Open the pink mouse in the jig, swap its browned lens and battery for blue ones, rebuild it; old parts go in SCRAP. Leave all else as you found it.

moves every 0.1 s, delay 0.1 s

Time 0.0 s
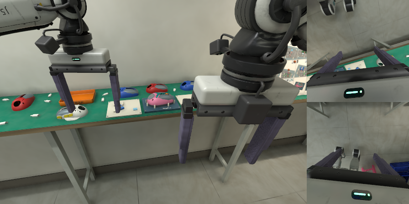C533 R533565298500600500600500500128e605516283 L457564339500600500400500500128e406509285

hold
B504500500
B513500501
B526500501
B538500502
B548500503
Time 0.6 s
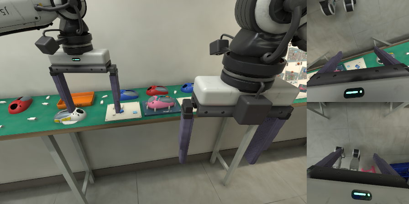C533 R533565298500600500600500500128e605516281 L457564339500600500400500500128e406509283

B556500503
B561500503
B563500503
B562500503
B559501503
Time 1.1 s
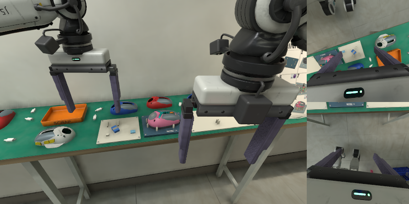C533 R533565298500600500600500500128e605516279 L457564339500600500400500500128e406509281

B552501503
B543500503
B533500502
B521500501
hold
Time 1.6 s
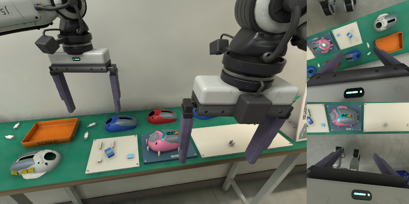C533 R533565298500600500600500500128e605516281 L457564339500600499400500500128e406509283

hold
hold
hold
hold
hold
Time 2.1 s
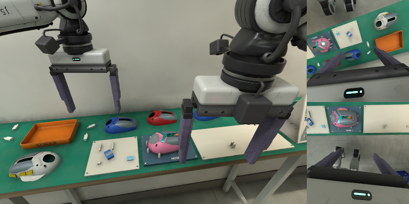C533 R533565298500600500600500500128e605516283 L457564339500600500400500500128e406509285

hold
R495502507500508500460 L498503495499491499460
R488505515500519500460 L496505488498480498460
R481509523500530500460 L493508481497468496460
R476511530500538500500 L491510477496458495460
R472512534500543500467 L491512474496453495460e472501479
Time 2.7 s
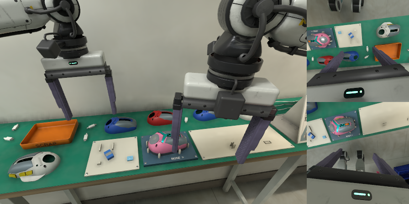C533 R529567304500600500596500474113e600515286 L455566334503600498404503472105e401509282

R471513537501546500500 L491512473495451495460e472501476
R471513537501547500500e466495512 L491512472495451495460e471504474
R471512536501546500500 L490512474495451495470e471506473
R476510530502540500500 L491511475495453495500e473507472
R483510522502531501500 L492510477496457495500e477507473
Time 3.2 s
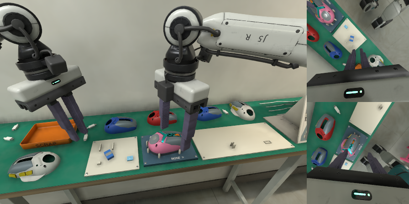C533 R513574323501600498544498410080e581514293 L450573319515599499463504407017e386511269

R490511514502517501500 L494508483497467496500
R495512507 L496505489497479497500
R497509503 L497503495498490499500
R499503501500500501500
hold
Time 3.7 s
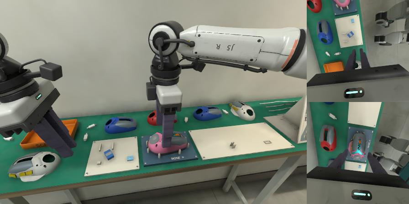C533 R508580330500600500516500401080e574516295 L447577311521598503515500401017e378514259

R500500500500500500500 L500500500500500500500
R500500500
hold
hold
hold
hold
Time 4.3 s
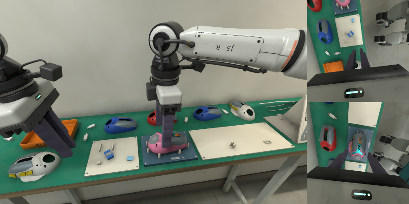C533 R508580330500600500516500401080e574516295 L447577311520598503516500401017e377514259

R500502500
R500504499
R501507499
R501509500
R500511500
R499512500
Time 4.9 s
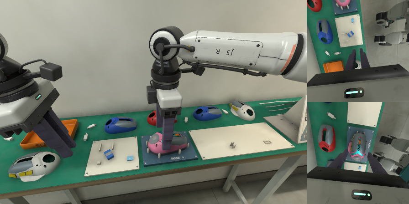C533 R508582330500600500516500401080e575517296 L447577311520598503516500401017e377514259

R500511500
R500510500
R500508500
R500505500
R500502500
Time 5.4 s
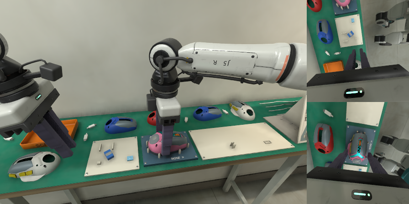C533 R508588330500600500516500401080e575519297 L447577311520598503516500401017e377514259

R500501500
hold
hold
R500500500500500500460
R500500500500500500460
R500500500500500500460
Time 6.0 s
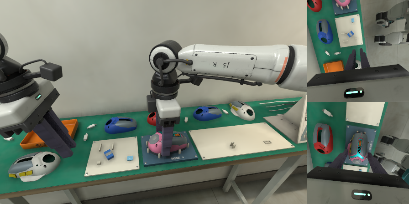C533 R508589330500600500516500401080e575520297 L447577311520598503515500401017e377514259

R500500500500500500460
R500500500500500500490
R500500500500500500490
R500500500500500500490
hold
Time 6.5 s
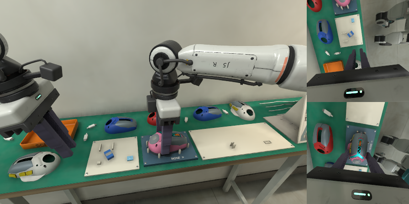C533 R508589330500600500516500401068e575520297 L447577311520598503516500401017e377514259

hold
hold
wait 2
R500497499
R500495499
R500492499
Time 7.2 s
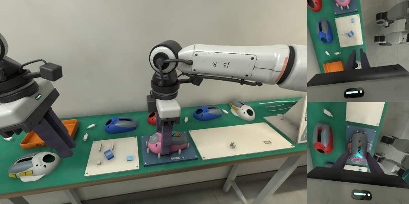C533 R508589330500600500516500401068e575520297 L447577311520598503516500401017e377514259

R500491500 L500499499
R500491501
R500489501
R500492500
hold
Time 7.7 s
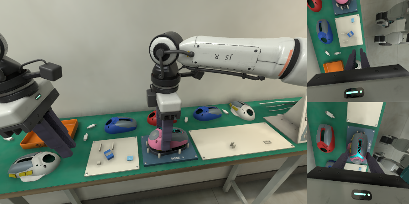C533 R508584330500600500516500401068e575518296 L447577311520598503515500401017e377514259

hold
hold
hold
R503488501
R510477502
R530479506
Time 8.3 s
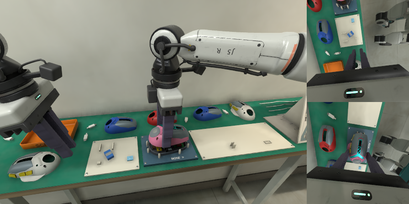C533 R509580330500600500516500401068e575517296 L447577311520598503516500401017e377514259

R551490510
R563497512
R565499512e543503483
R566500512e539503482 L500500500
R566500513e535504481
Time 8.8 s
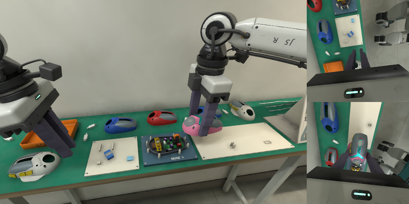C533 R538576336499600500516500401068e594516289 L447577311521598503516500401017e377514259

R566500513
R564502513
R553515510
R539530507
R521535504
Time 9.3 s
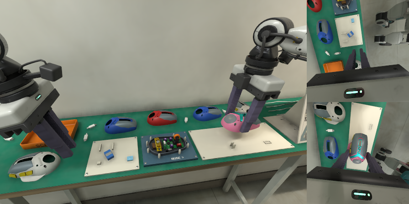C533 R570580342499600500516500401068e610521280 L447577311520598503515500401017e377514259

R507532502
R500522501
R499513500
R499506500
hold
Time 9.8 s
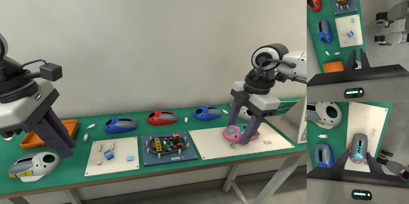C533 R574593343500600500516500401068e614527279 L447577311520598503516500401017e377514259

R500500500
hold
R500500500500500500512
hold
hold
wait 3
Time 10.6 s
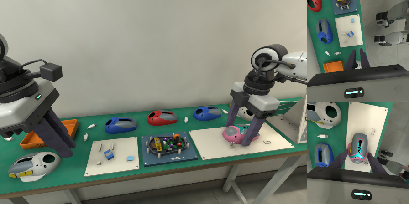C533 R574593343500600500516500401080e613527279 L447577311520598503515500401017e377514259

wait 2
R500490500
R498479499
R486468497
R472465495
R454477491e481483510
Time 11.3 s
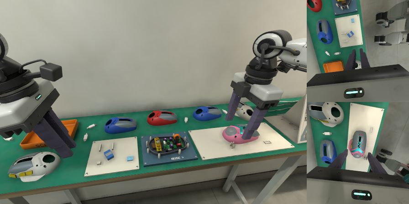C533 R570583342500600500516500401080e612524280 L447577311520598503515500401017e377514259

R439492487
R432499486500500500500
R432499487
R434499487
R439500488
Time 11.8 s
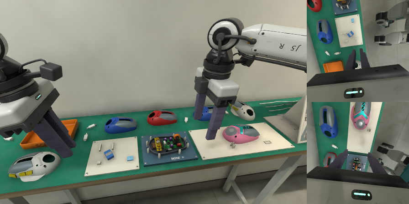C533 R536578335501600500516500401080e597518288 L447576311520598503516500401017e378514259

R455503491e471495510
R474505494
R489504498
hold
hold
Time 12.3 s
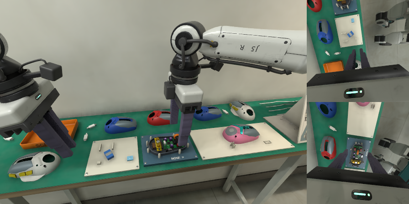C533 R519580332500600500516500401080e584516293 L447576311520598503515500401017e378514259

hold
hold
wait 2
R500501500500500500460
R500503500500500500460
R500506500500500500460
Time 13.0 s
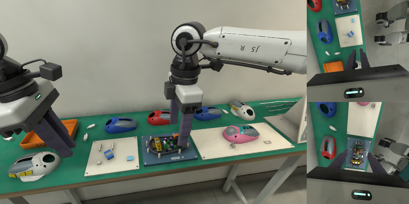C533 R519580332500600500516500401080e584516293 L447576311520598503516500401017e377514259

R500508500
R500509500500500500462
R500510500
R500510500
R501508500
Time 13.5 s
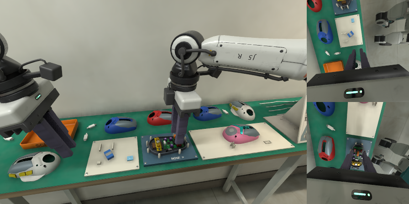C533 R519585332500600500516500401025e584518294 L447576311520598503516500401017e377514259

R501506500
R500504500
hold
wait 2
R500500500500500500488
hold
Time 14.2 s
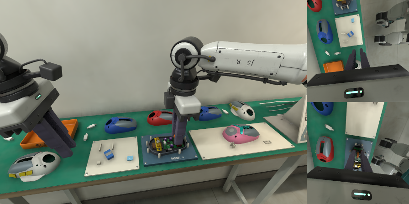C533 R519587332500600500516500401021e585520294 L447576311520598503516500401017e377514259

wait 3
R500500500500500500497
hold
hold
R500496500
R501491500
R506486501
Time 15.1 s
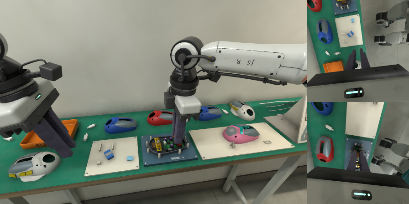C533 R519587332500600500516500401012e585520294 L447576311520598503515500401017e377514259

R515485503
R533491507
R549497510
R558502511
R555506510
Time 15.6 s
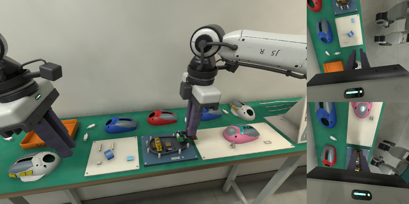C533 R530581334500600500516500401012e594519290 L447576311521598503516500401017e378514259

R536516506
R515523503e508507497
R503520501
R500512500
R499506500
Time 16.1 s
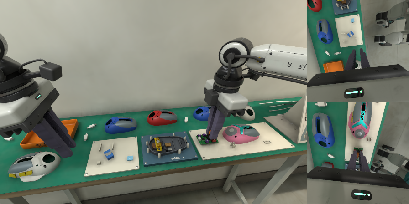C533 R549589337500600500516500401012e604523286 L447576311520598503516500401017e378514259

hold
hold
hold
R500500500500500500510
hold
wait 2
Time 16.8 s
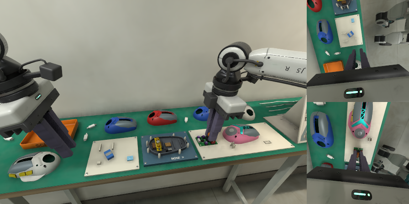C533 R549591338500600500516500401012e604524286 L447576311520598503516500401017e377514259

hold
hold
R499490500
R495480499500497500500
R484480497500485500500
R472486495500470500500
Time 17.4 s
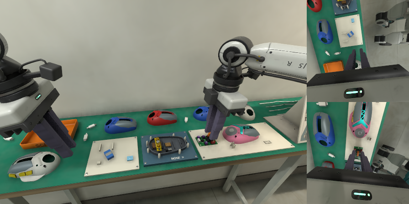C533 R548586337500600500518500402022e603522286 L447576311520598503515500401017e377514259

R460492493500457500500
R451497491500450500500
R447500491500447500500e465499516
R447500491500446500500e463499514
R449500491500448500500
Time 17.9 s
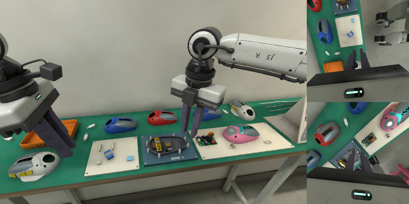C533 R526583333500600500582500443022e589521293 L447577311520598503515500401017e378514259

R454501491500452500500
R467502494500466501500
R481505497500480501500
R492504499501491501500
hold
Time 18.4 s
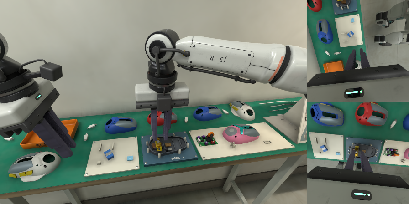C533 R505584329500600499599500514022e573523298 L447577311520598503515500401017e378514259

R500500500500500500500
hold
hold
hold
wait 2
R500501500
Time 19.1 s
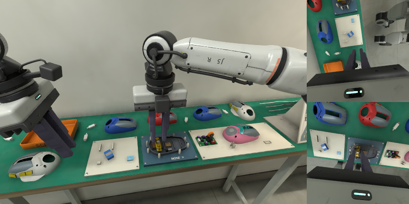C533 R505584329500600500599500516022e573523298 L447577311520598503516500401017e377514259

R500503500
R500506500
R500508500
R500509500
R500509500
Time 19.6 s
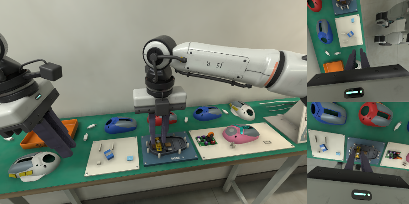C533 R505587329500600500599500516022e573524298 L447577311520598503516500401017e377514259

R500507500
R500504501
R500502500
R500501500
hold
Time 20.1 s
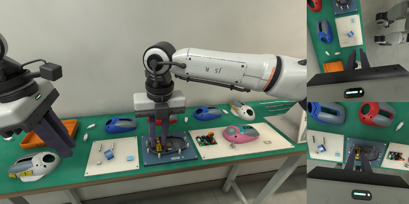C533 R504589329500600500599500516022e573525298 L447577311520598503516500401017e377514259

hold
R500500500500500500491
hold
hold
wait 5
R500496500
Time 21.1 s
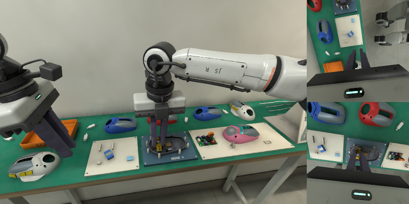C533 R505589329500600500599500516015e573525298 L447577311520598503516500401017e377514259

R500492500
R500488500
R502486500500501500500 L502500500
R512483500500507500500 L511501503
R525482500500514500500 L524502507
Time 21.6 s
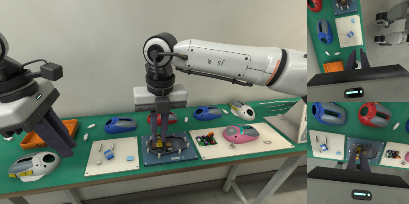C533 R505584329500600500599500514015e573523298 L448577312520598504516500401017e378514259

R543488499500524500500 L539503511
R558496499500532500500e549495483 L550505514e535484534
R565500499499536500500e553497479 L557505516e543484536
R566500499499537500500e549500476 L559505517e547488535
R565500499499537500500 L560505517e550492532
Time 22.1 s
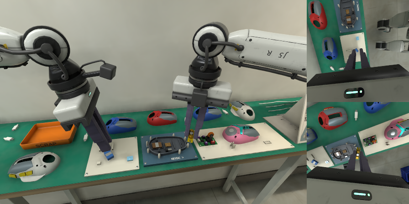C533 R533580329500600500592501461015e594520291 L472579319520598503515500401017e393508275

R565500499500536500500 L560505517
R565500499500536499500 L560505517
R564500499499536499500 L560505517
R561500499499534499500 L554507516
R557500499500531499500 L545509513
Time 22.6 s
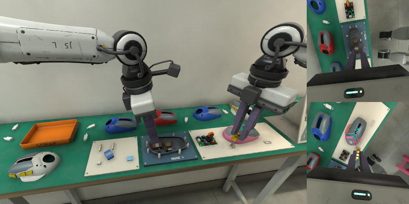C533 R568580329499600500547500412015e617523275 L505582328520598502515499401017e422507290

R542499500500524500500e515501481 L527513509
R527499500500516500500 L510515504
R513500500500508499500 L500510502
L499503501
hold
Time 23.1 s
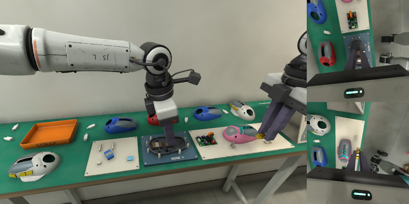C533 R585580329500600500515500401015e625525266 L515588331520598503516500401017e435511295

hold
hold
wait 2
L500501499
L500503499
L500504500e501498499
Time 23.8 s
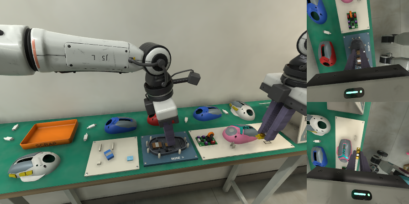C533 R585580329500600500516500401015e624525266 L514588330520598503516500401017e434511295

L500505500
L500506500
L499506500
L500504500
L500503500
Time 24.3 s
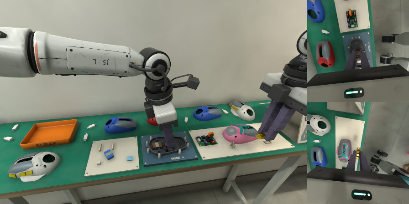C533 R585580329500600500516500401015e624525266 L514591330520598503515500401017e435511295

hold
hold
hold
hold
L500501500500500500483
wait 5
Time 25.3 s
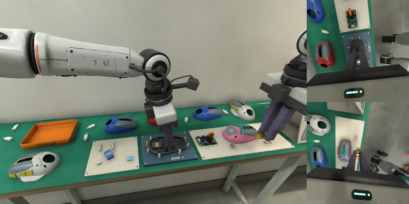C533 R585580329500600500516500401015e624525266 L514591330521598503516500401013e435511295

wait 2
R500506500 L500495500
R500512500 L499488500
R500515500 L493476501500499500500
R500515500 L483469503500498500500
R500516500 L461478507500494500500
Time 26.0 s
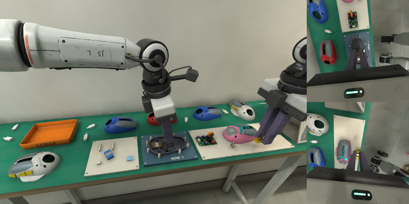C533 R585585329500600500516500401015e625526266 L512584331521598504517500401013e433509294

R500515500 L441492511499490500500
R500514500 L432500512499489500500e449499484
R500512500 L431500512500489501500e453500481
R500508500 L431500512500489501500e456503480
L431500512499489501500e459506479
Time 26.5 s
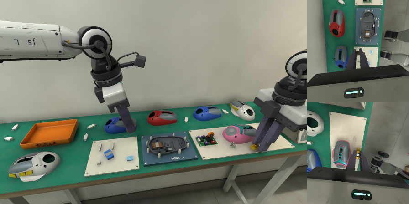C533 R585592329500600500516500401015e625529266 L479580336520598508534500406013e410507286

L431500512499489500500e463507478
L431501512500489501500
L431500513500489501500
L431500513500489501500
L434502512500489501500
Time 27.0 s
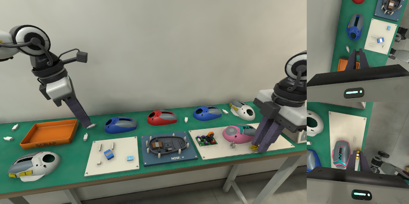C533 R585593329500600500516500401015e626529266 L442580343518598511553500415013e390512274

L441506510500489501500e484507485
L462513506500493501500
L483518503
L495514501
L500505501
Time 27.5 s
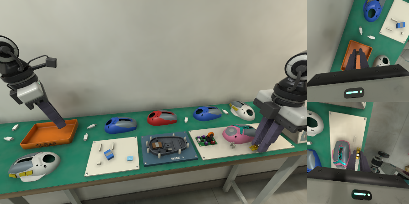C533 R585593329500600500516500401015e626529266 L420586346516598513563500422013e382517268

hold
hold
L500509500
L500518500
L500517500
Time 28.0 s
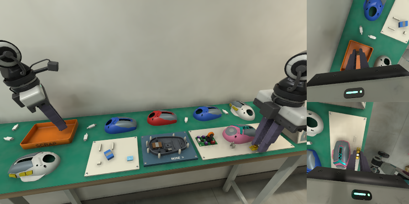C533 R585593329500600500516500401015e626529266 L420588347516598513563500422013e382518268

L500510500
L500505500
hold
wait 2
L500500500500500500510
L500500500500500500508
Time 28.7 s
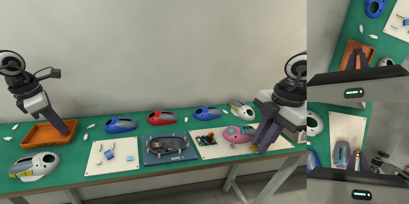C533 R585593329500600500516500401015e626529266 L420593347516598513563500422013e382520268

hold
hold
hold
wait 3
L500491500
L502481499
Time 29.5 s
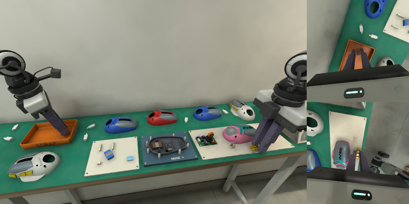C533 R585593329500600500516500401015e626529266 L420593346516598513563500422021e382520268

L509470497500502500500
L519467492500504500500
L537478484500508500500e507485501
L552493477500512500500e510487505
L558500475499513500500e512490509
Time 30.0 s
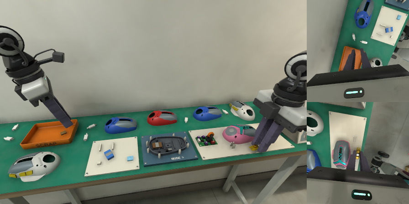C533 R585593329500600500516500401015e626529266 L433580342517598512556501417021e383514268

L560500475499513499500e515491512
L559500475500513499500
L559500475500513500500
L559500474500513500500
L558501475500513499500e528490517
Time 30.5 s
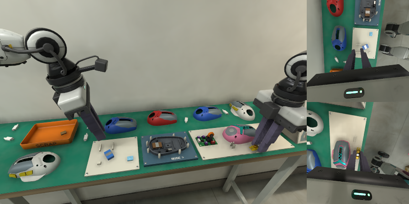C533 R585593329500600500516500401015e626529266 L465580328519598507534501406021e392509275

L550508478499511499500e527493516
L539515483499508499500
L522518491500505499500
L507517497
L501510500
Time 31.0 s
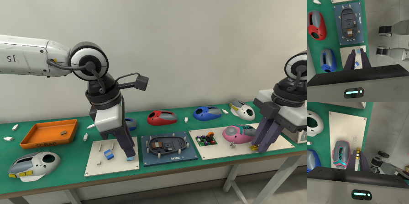C533 R585593329500600500516500401015e625529266 L485586319520598504519500402021e405506283

hold
hold
hold
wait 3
L500502500
L500504499
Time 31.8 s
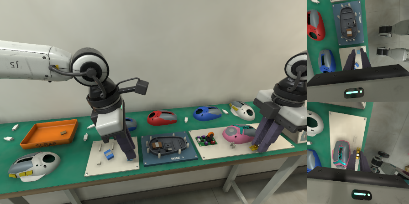C533 R585593329500600500516500401015e626529266 L485588319520598504519500402021e405508284

L500506499
L500507500
L500508500
L500508500
L500507500
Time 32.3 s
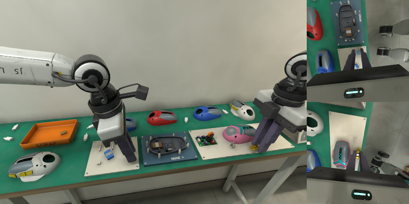C533 R585593329500600500516500401015e626529266 L485592319520598504519500402021e405509284

L500505500
hold
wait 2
L500500500500500500479
hold
hold
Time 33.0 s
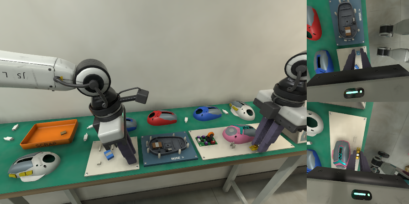C533 R585593329500600500516500401015e626529266 L485593319520598504519500402021e405510285

hold
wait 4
L500488500
L503477501
L519474507
L536478513500501500500e536489512
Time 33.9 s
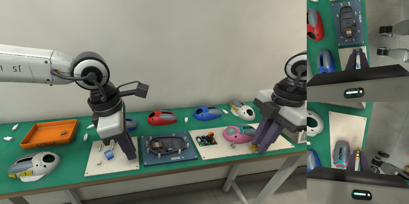C533 R585593329500600500516500401015e626529266 L486588319521598504519500402013e405508284

L551487519500502501500e551494518
L557497522500502500500e557503519
L548508518
L534515513501501499500
L517516507
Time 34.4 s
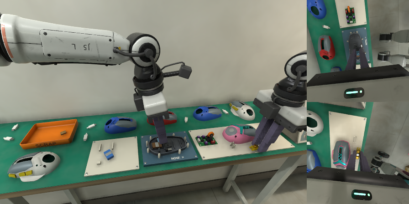C533 R585593329500600500516500401015e625529266 L510584328519598502516499401013e431507293

L505514503
L499508501
hold
hold
hold
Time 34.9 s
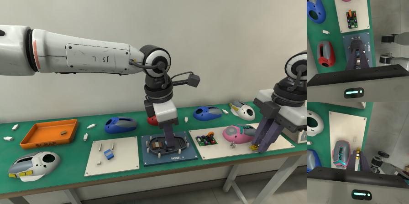C533 R585593329500600500516500401015e626529266 L514589330520598503516500401013e435511295

L500501500
L500502500
L500504500
L500505500
L500504500
L500502500
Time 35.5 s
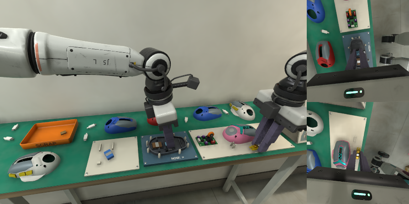C533 R585593329500600500516500401015e626529266 L514591330520598503516500401013e435511295

L500501500
hold
hold
L500501500500500500510
L500501500500500500504
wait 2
L500501498
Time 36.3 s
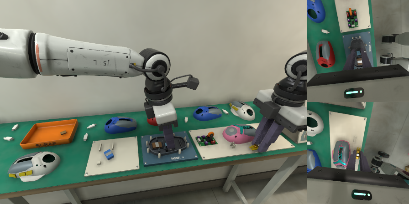C533 R585593329500600500516500401015e626529266 L514591331520598503516500401022e435511295

hold
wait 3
L500493500
L500484500500498500500
L498480501501489499500
L495483501501477499500
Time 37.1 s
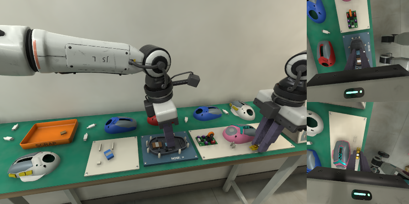C533 R585593329500600500516500401015e626529266 L514588330520598503517500401017e434510294

L495489502501464499500
L495494502502455499500e507472485
L495497502502452499500e514470483
L493498502502451498500e519473483
L492499501502450498500
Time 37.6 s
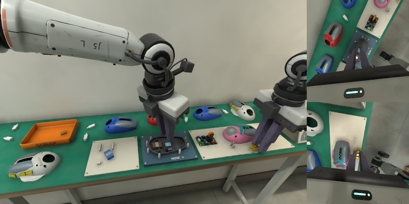C533 R585593329500600500516500401015e626529266 L512583331514597519575502434017e436497288

L492499501502450498500
L492500500502450499500
L491500500502450500500
L491500499502451501500e529499494
L491499498502451502500e520511506
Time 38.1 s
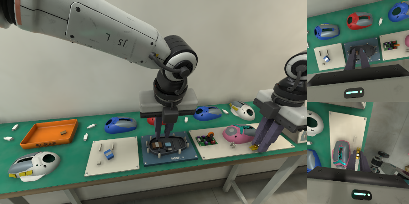C533 R585593329500600500516500401015e626529266 L507582332494596527598501521017e451488280

R500500500 L491501497501451502500e514521515
L492501496501450502500e512525516
L493501496502450502500e513525514
L494500496502451502500e515521509
L496500496502455502500e512520508
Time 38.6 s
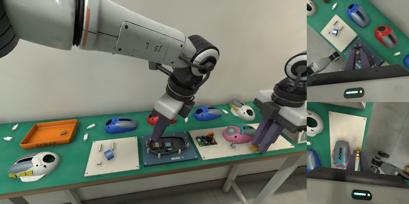C533 R585593329500600500516500401015e626529266 L503582330472595514549502587017e460498286

L497502496501462502500e508519508
L496507497501476501500
L495510498501489501500
L497507499500497500500
hold
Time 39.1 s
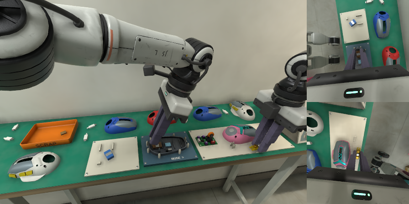C533 R585593329500600500516500401015e626529266 L500585328466594495485500599017e463506289

hold
hold
L500500500500500500507
hold
hold
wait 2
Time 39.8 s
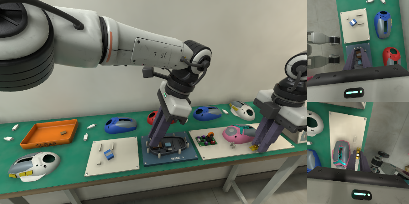C533 R585593329500600500516500401015e626529266 L500585328466594494484500599024e463506289

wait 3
L500501500
L500503501
L500505501
L500507500
L500508500
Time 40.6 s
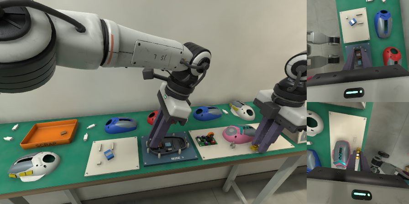C533 R585593329500600500516500401015e626529266 L500587328466594494484500599024e463507290

L500507500
L500505500
L500504500
hold
hold
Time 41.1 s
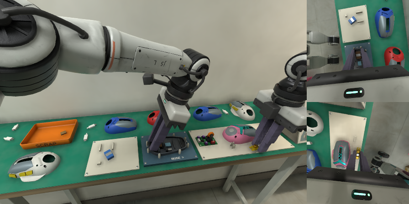C533 R585593329500600500516500401015e626529266 L500590328466594494484500599024e463508290

hold
hold
L500500500500500500476
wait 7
L500494500
L498487500
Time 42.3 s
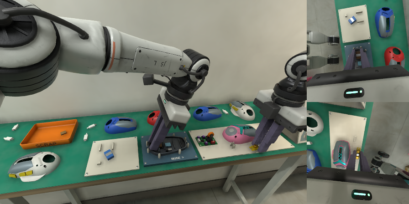C533 R585593329500600500516500401015e626529266 L500590328466594494484500599019e463508290

L491478501500501500500
L480473503500502500500
L459481507500503500500
L440493510500504500500
L432500511499505500500
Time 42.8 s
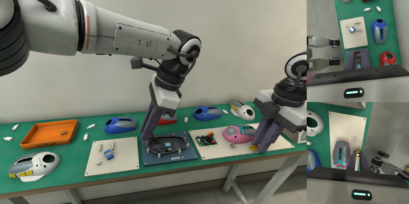C533 R585593329500600500516500401015e625529266 L490580330466594496487500599019e454501289

L432500511499505501500
L432500512500505501500
L431499512500506501500e447501491
L431500511500506500500e446508490
L432500511500505500500e446516490
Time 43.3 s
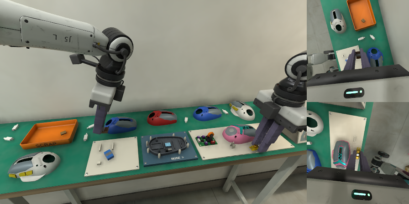C533 R585593329500600500516500401015e626529266 L453580336466594499497500600019e424498286

L432500511500505501500e451516487
L432500511500505501500e456517486
L435501511500506501500e461518485
L441503511500505501500
L460511507500503501500
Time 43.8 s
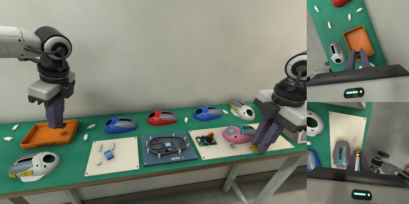C533 R585593329500600500516500401015e626529266 L417580342467594502508500600019e398507278

L481516503e489512497
L494512501e494509499
hold
L501500500
L501500500
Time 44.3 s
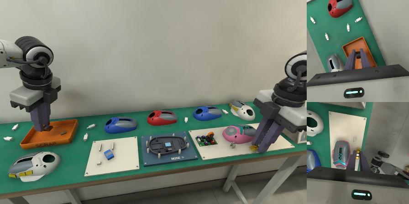C533 R585593329500600500516500401015e626529266 L405585343466594503510500599019e392512276

hold
hold
L500509500
L500518500
L500518500
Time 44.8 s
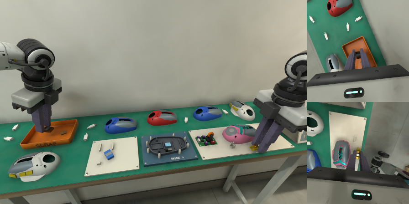C533 R585593329500600500516500401015e626529266 L405588343466594503510500599019e392512276

L500511500e497508501
L500505500
hold
hold
hold
hold
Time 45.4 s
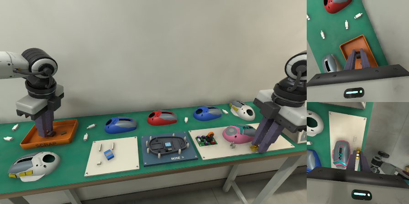C533 R585593329500600500516500401015e626529266 L405592343466594503510500599019e391515277

L500500500500500500510
hold
hold
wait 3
L500490500
L502480499500501500500
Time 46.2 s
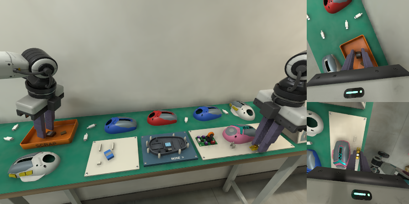C533 R585593329500600500516500401015e626529266 L405592343466594503510500599029e391515277

L513472496501505500500
L527471491500510500500
L545480486500517500500
L557494482500522500500
L563500480500524500500
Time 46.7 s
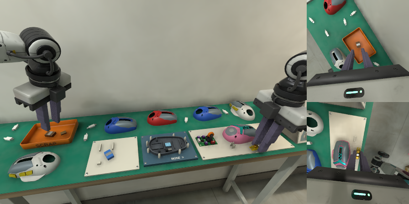C533 R585593329500600500516500401015e626529266 L417580340467594509525500597029e392509275

L565500479499525500500e519488508
L565500479499525500500e523487510
L563502479499524500500
L558507481499522499500
L548512484499518499500
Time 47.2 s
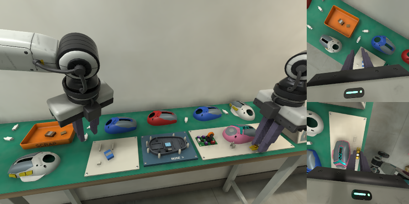C533 R585593329500600500516500401015e626529266 L454580328474594524569501572029e403504280

L529516491500511499500
L511518497
L501512499
hold
L500500500
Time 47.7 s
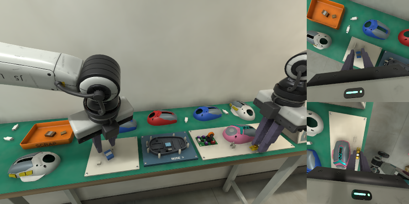C533 R585593329500600500516500401015e626529266 L464587324478594527578500562029e410505285

hold
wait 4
L500502500
L500504500
L500506500
L500507500
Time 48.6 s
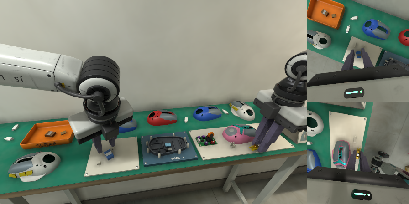C533 R585593329500600500516500401015e626529266 L464588324478594527578500563029e409506285

L500507500
L500507500
L500506500
L500504500
L500502500
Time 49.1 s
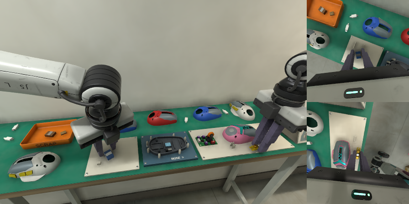C533 R585593329500600500516500401015e626529266 L464592324478594527578500563029e410507286

hold
hold
L500500500500500500471
hold
hold
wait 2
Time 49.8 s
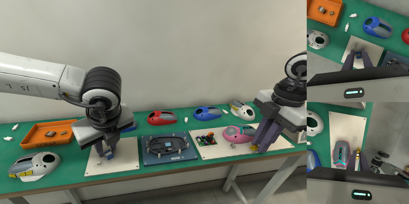C533 R585593329500600500516500401015e626529266 L464592324478594527578500563021e410508286

hold
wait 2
L500490500
L502480500500498500500e502488495
L512476502500488500500e519486501
L526479504500477500500e540488509
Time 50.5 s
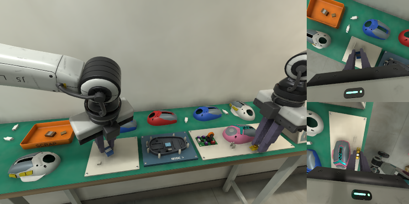C533 R585593329500600500516500401015e626529266 L465587325478594526576500565019e410506285

L542488505500465500500e561494516
L552496505500456500500e574503517
L554501505500454500500
L552501505501457500500
L541504504501467499500
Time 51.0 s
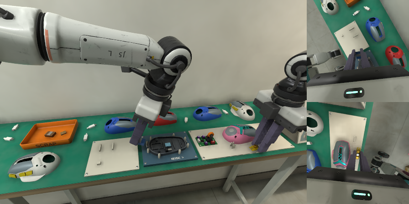C533 R585593329500600500516500401015e625529266 L490582327466594503513501599019e442505292

L527509502501478499500
L512511502501489500500
L504511502501496500500
L500508501
hold
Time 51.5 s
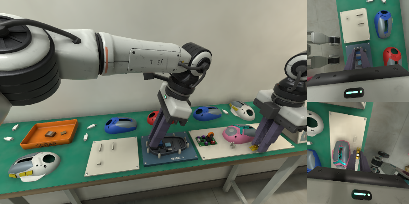C533 R585593329500600500516500401015e626529266 L500587328466594494484500599019e459513293

hold
hold
L500501501
L500503501
L500505500
L500506500
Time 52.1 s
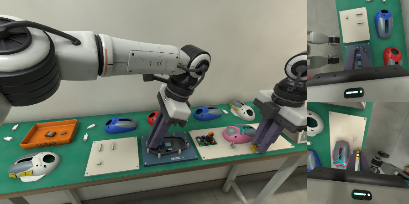C533 R585593329500600500516500401015e626529266 L500588328466594494484500599019e459513294

L500505500
L500504500
hold
hold
L500501500500500500510
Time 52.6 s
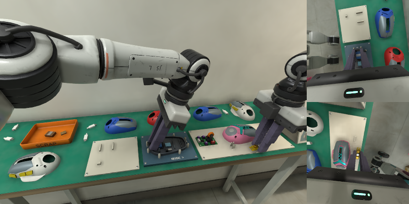C533 R585593329500600500516500401015e626529266 L500590328466594495484500599019e459514294

L500501500500500500506
hold
hold
hold
hold
hold
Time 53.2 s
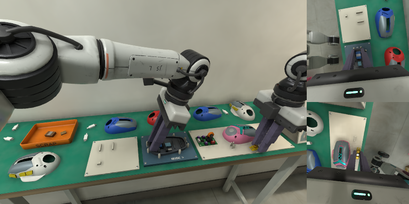C533 R585593329500600500516500401015e626529266 L500590328466594494484500599025e459514294

hold
R500490500 L500492500
R499479500500499500500 L499483500
R492470500500495500500 L492474498500500498500
R481468500500490500500 L481470494501500497500e473472493
R461478501500479500500 L465479489501500494500e451466490
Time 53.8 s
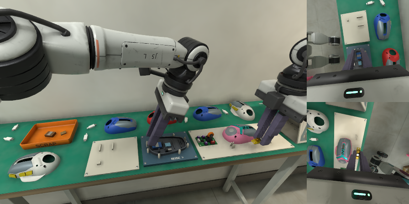C533 R582583329500600500521500402015e624527266 L497582327468594495484500599025e457511293

R445492501500469500500 L452491485501500491500e430473489
R436500501499465499500 L445498483500500489500e420484486
R435500501500464500500 L444499482501500490500
R436500500500464501500e463492529 L444498482501500490500
R437500500500464501500 L445498482500500490500
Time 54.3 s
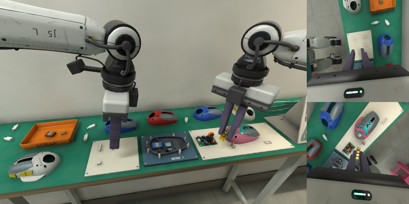C533 R555579329501600500567500426015e611522280 L474578320482598498484499599025e421498285

R436500501500464500500 L448499483500500491500
R436500501500464500500 L454499485501500492500
R436500501500465501500 L465498489500500495500
R439501501501466501500 L477499493499500497500
R452506501501472501500 L489500497500500499500
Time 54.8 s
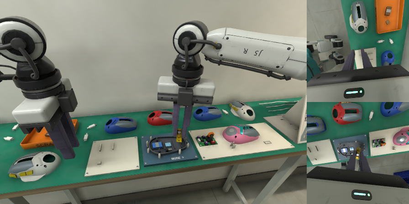C533 R517579329501600499600499491015e586520294 L448577311500600500484500599025e388505268

R467511501500481501500 L496500499
R483514501500491501500
R495514501
R500509500
R501503500501500500500
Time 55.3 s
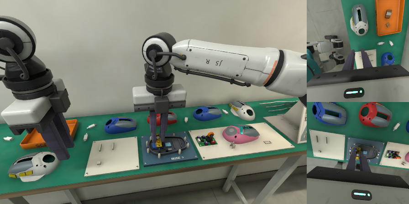C533 R504585329500600499599500516015e572524298 L446577311500600500484500599025e385506265

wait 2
R500500500
hold
R500501500
R500503500
R500505500
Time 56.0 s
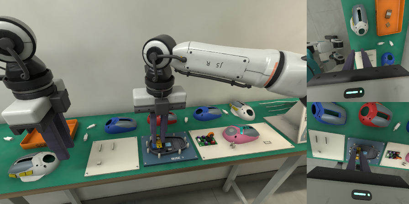C533 R504586329500600500599500516015e573524298 L446577311500600500484500599025e386506265

R500505500
R500505500e500500500
R500506500e500500500
R500505500e501501500
Re501501500
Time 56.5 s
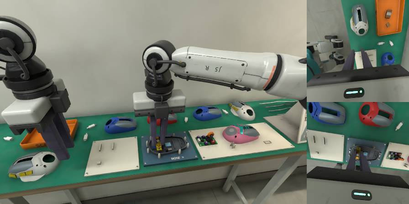C533 R504589329500600500599500516015e573525298 L446577311500600500484500599025e386506265

R500501500
hold
hold
R500500500500500500506
hold
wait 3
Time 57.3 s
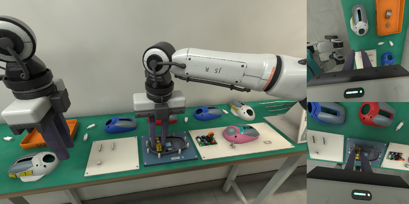C533 R504589329500600500599500516021e573525298 L446577311500600500484500599025e386506265

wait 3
R500491500
R502481500500501500500
R509476502500509500500
R520477504499519500500
R533484506500533500500
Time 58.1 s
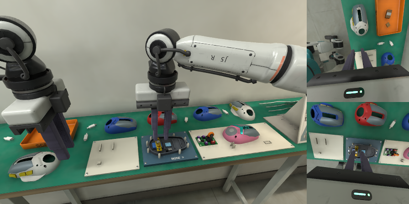C533 R507582330500600500600500506021e574522297 L446577311500600500484500599025e386506265

R543494507500544500500
R548500508500549500500
R549501509499550500500e534496486
R549500509499551500500
R547500508500550500500
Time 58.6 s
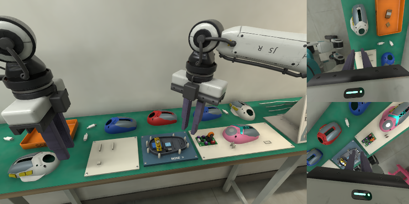C533 R531579334500600500571500429021e591519292 L446577311500600500484500599025e386506265

R540502506500544500500
R531504505500536499500
R519508504500521499500
R510513503
R504510501
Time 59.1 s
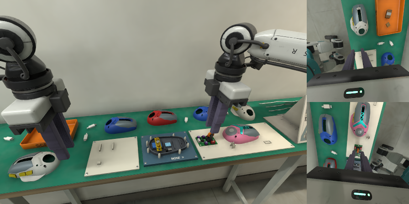C533 R548581337500600500515500401021e602520286 L446577311500600500484500599025e386506265

hold
hold
R500500500
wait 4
R500502500
R500503500
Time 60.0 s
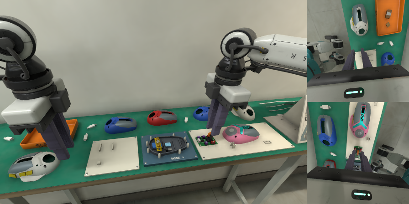C533 R549583338500600500516500401021e603521286 L446577311500600500484500599025e386506265

R500506500
R500508500
R500509500
R500509500
R500510500
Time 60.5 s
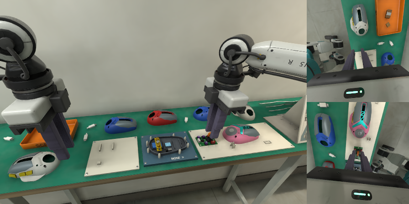C533 R549587338500600500516500401021e603522286 L446577311500600500484500599025e386506265

R500509500
R500506500
R500504500
hold
hold
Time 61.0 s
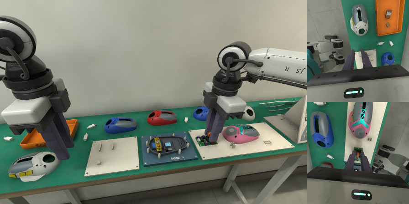C533 R549591338500600500516500401021e604524286 L446577311500600500484500599025e386506265

hold
R500500500500500500488
hold
hold
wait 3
R500491500e499493499
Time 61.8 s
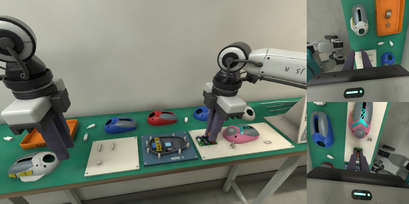C533 R549591338500600500516500401012e604524286 L446577311500600500484500599025e386506265

R498482500e497489499
R485477497e490488503
R470480494e481488508
R455487491
R446496490
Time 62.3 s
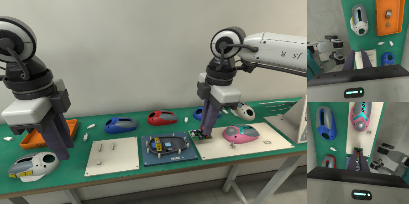C533 R540582336500600500516500401012e599519288 L446577311500600500484500599025e386506265

R449500490
R460502492
R477506496
R491510498
R499508500
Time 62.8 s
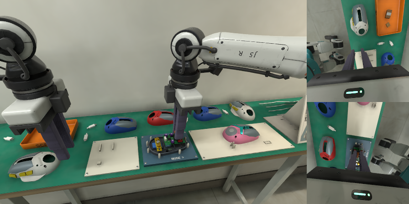C533 R519583332501600500516500401012e584518294 L446577311500600500484500599025e386506265

hold
hold
hold
R500502500
R500503500
R501505500
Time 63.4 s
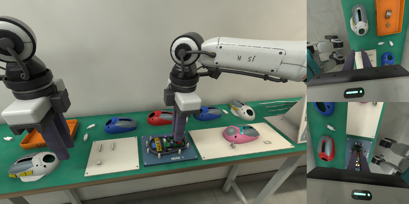C533 R519585332500600500516500401012e584519294 L446577311500600500484500599025e386506265

R501505500
R500505500
R500504500
hold
hold
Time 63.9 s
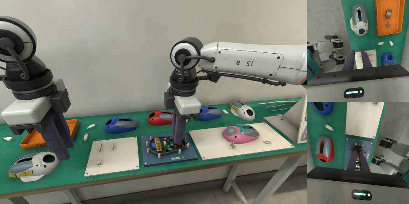C533 R519587332500600500516500401012e585520294 L446577311500600500484500599025e386506265

R500501500500500500510
hold
hold
hold
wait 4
R501489500500500500540
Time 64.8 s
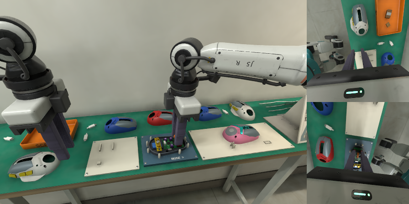C533 R519588332500600500516500401022e585520294 L446577311500600500484500599025e386506265

R505480501500500500540
R523479504500500500537
R543484509e528494487
R557491512e536498483
R564497513
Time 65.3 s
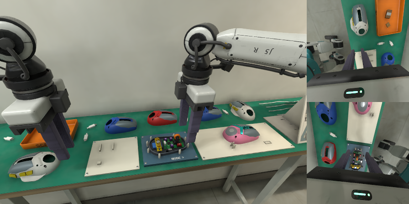C533 R529580334500600500516500401065e591517291 L446577311500600500484500599025e386506265

R567500513
R566501513
R562502512
R555504511
R535510507
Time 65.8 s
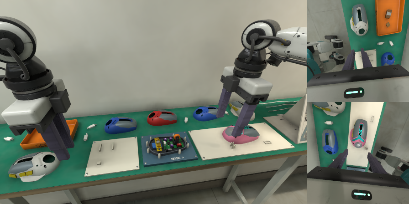C533 R564579341499600500516500401080e609521281 L446577311500600500484500599025e385506265

R515514503
R504510501
R501504501
hold
hold
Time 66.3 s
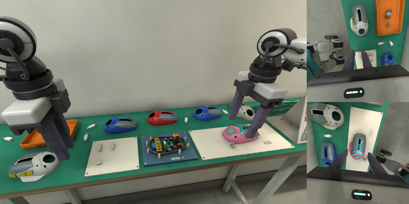C533 R574584343500600500516500401080e613524279 L446577311500600500484500599025e386506265

hold
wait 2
R499501500
R499503500
R499507500
R500510500
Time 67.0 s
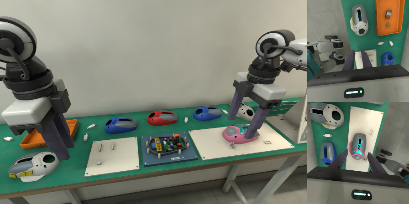C533 R574585343500600500516500401080e613524279 L446577311500600500484500599025e386506265

R500512499
R500512499e501501499
R500511500
R500509501
R500508500
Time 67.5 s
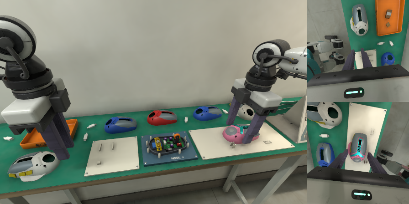C533 R574591343500600500516500401080e613525279 L446576311500600500484500599025e386506265

R500505500
R500502500
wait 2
R500500500500500500460
R500500500500500500460
R500500500500500500460
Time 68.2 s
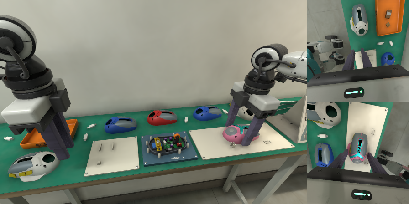C533 R574593343500600500516500401080e613526279 L446576311500600500484500599025e386506265

R500500500500500500460
R500500500500500500490
R500500500500500500490
R500500500500500500490
R500500500500500500490
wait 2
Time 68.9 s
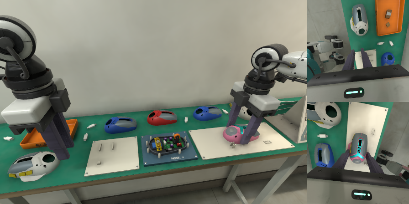C533 R574593343500600500516500401067e613526279 L446576311500600500484500599025e386506265

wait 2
R500490500
R499478500
R494463499
R487457498
R466469494
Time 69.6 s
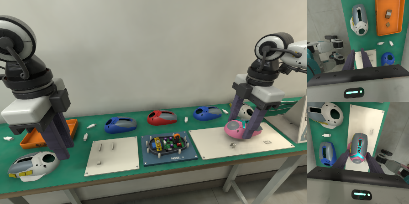C533 R573584343500600500516500401068e612523279 L446576311500600500484500599025e386506265

R446488490
R437498488e474490516
R436500487e470490517
R436500487e467492517
R435500488e463495517
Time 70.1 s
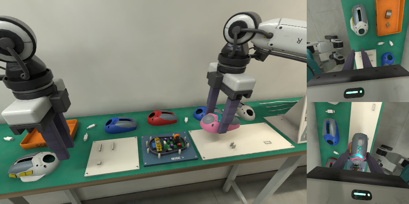C533 R546576337501600500516500401068e600517286 L446577311500600500484500599025e386506265

R436500488e459495516
R438501488e458496513
R449507490e465499510
R462515493
R480518497
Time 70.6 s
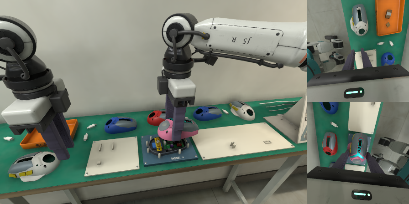C533 R515576331501600500516500401068e578514294 L446577311500600500484500599025e386506265

R494516499
R500509500
L500500500
hold
R501500500
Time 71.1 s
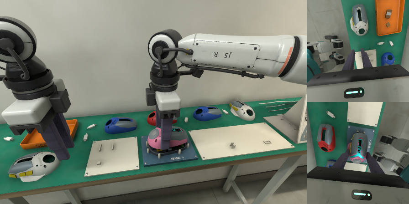C533 R507583330500600500516500401068e575517296 L446577311500600500484500599025e386506265

hold
hold
hold
R501500499
hold
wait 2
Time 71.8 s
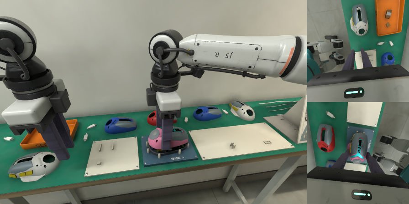C533 R508583329500600500516500401068e575517296 L446577311500600500484500599025e386506265

R500501501
R499503501
R499506500
R500508500
R501508500
R500508500
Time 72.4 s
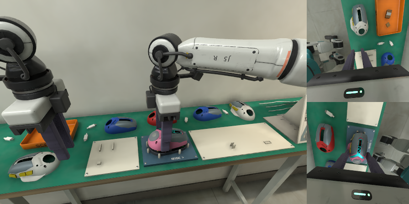C533 R508586330500600500516500401068e575518296 L446577311500600500484500599025e386506265

R500506500
R500504500
R500502500
hold
hold
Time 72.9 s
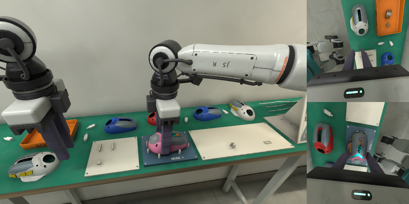C533 R508589330500600500516500401068e575520297 L446577311500600500484500599025e386506265

R500504500
R500507500
R500511500
R500514500
hold
hold
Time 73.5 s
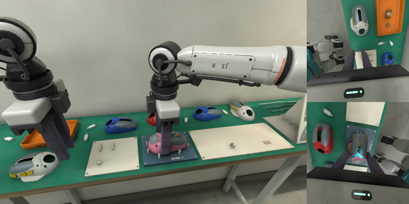C533 R508589330500600500516500401068e575520297 L446577311500600501484499599025e386507266

R500509500
R500505500
R500501500
R500498500
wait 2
R500498500500500500512
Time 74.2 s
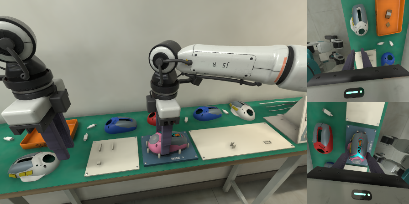C533 R508589330500600500516500401068e575520297 L446577311500600500484500599025e386506265

hold
hold
hold
hold
hold
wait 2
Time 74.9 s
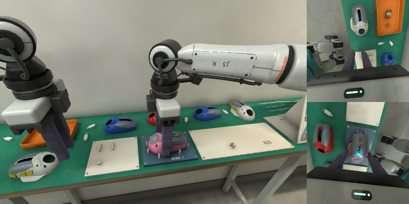C533 R508588330500600500516500401080e575520297 L446577311500600500484500599025e386506265

R500487500
R502472498
R509460491
R516457483
R518465482
R514478486
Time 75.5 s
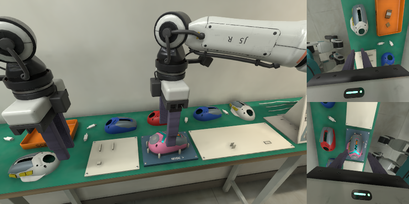C533 R512573326500600500516500401080e579513293 L446577311500600500484500599025e386506265

R507490493
R502497498
hold
hold
hold
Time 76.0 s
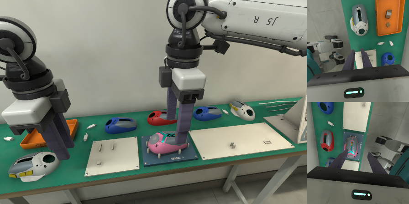C533 R515567322500600500516500401080e583510291 L446577311500600500484500599025e386506265

hold
hold
hold
hold
hold
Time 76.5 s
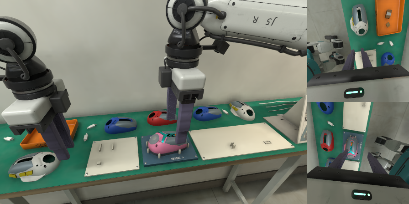C533 R515567322500600500516500401080e583510291 L446577311500600500484500599025e386506265

done
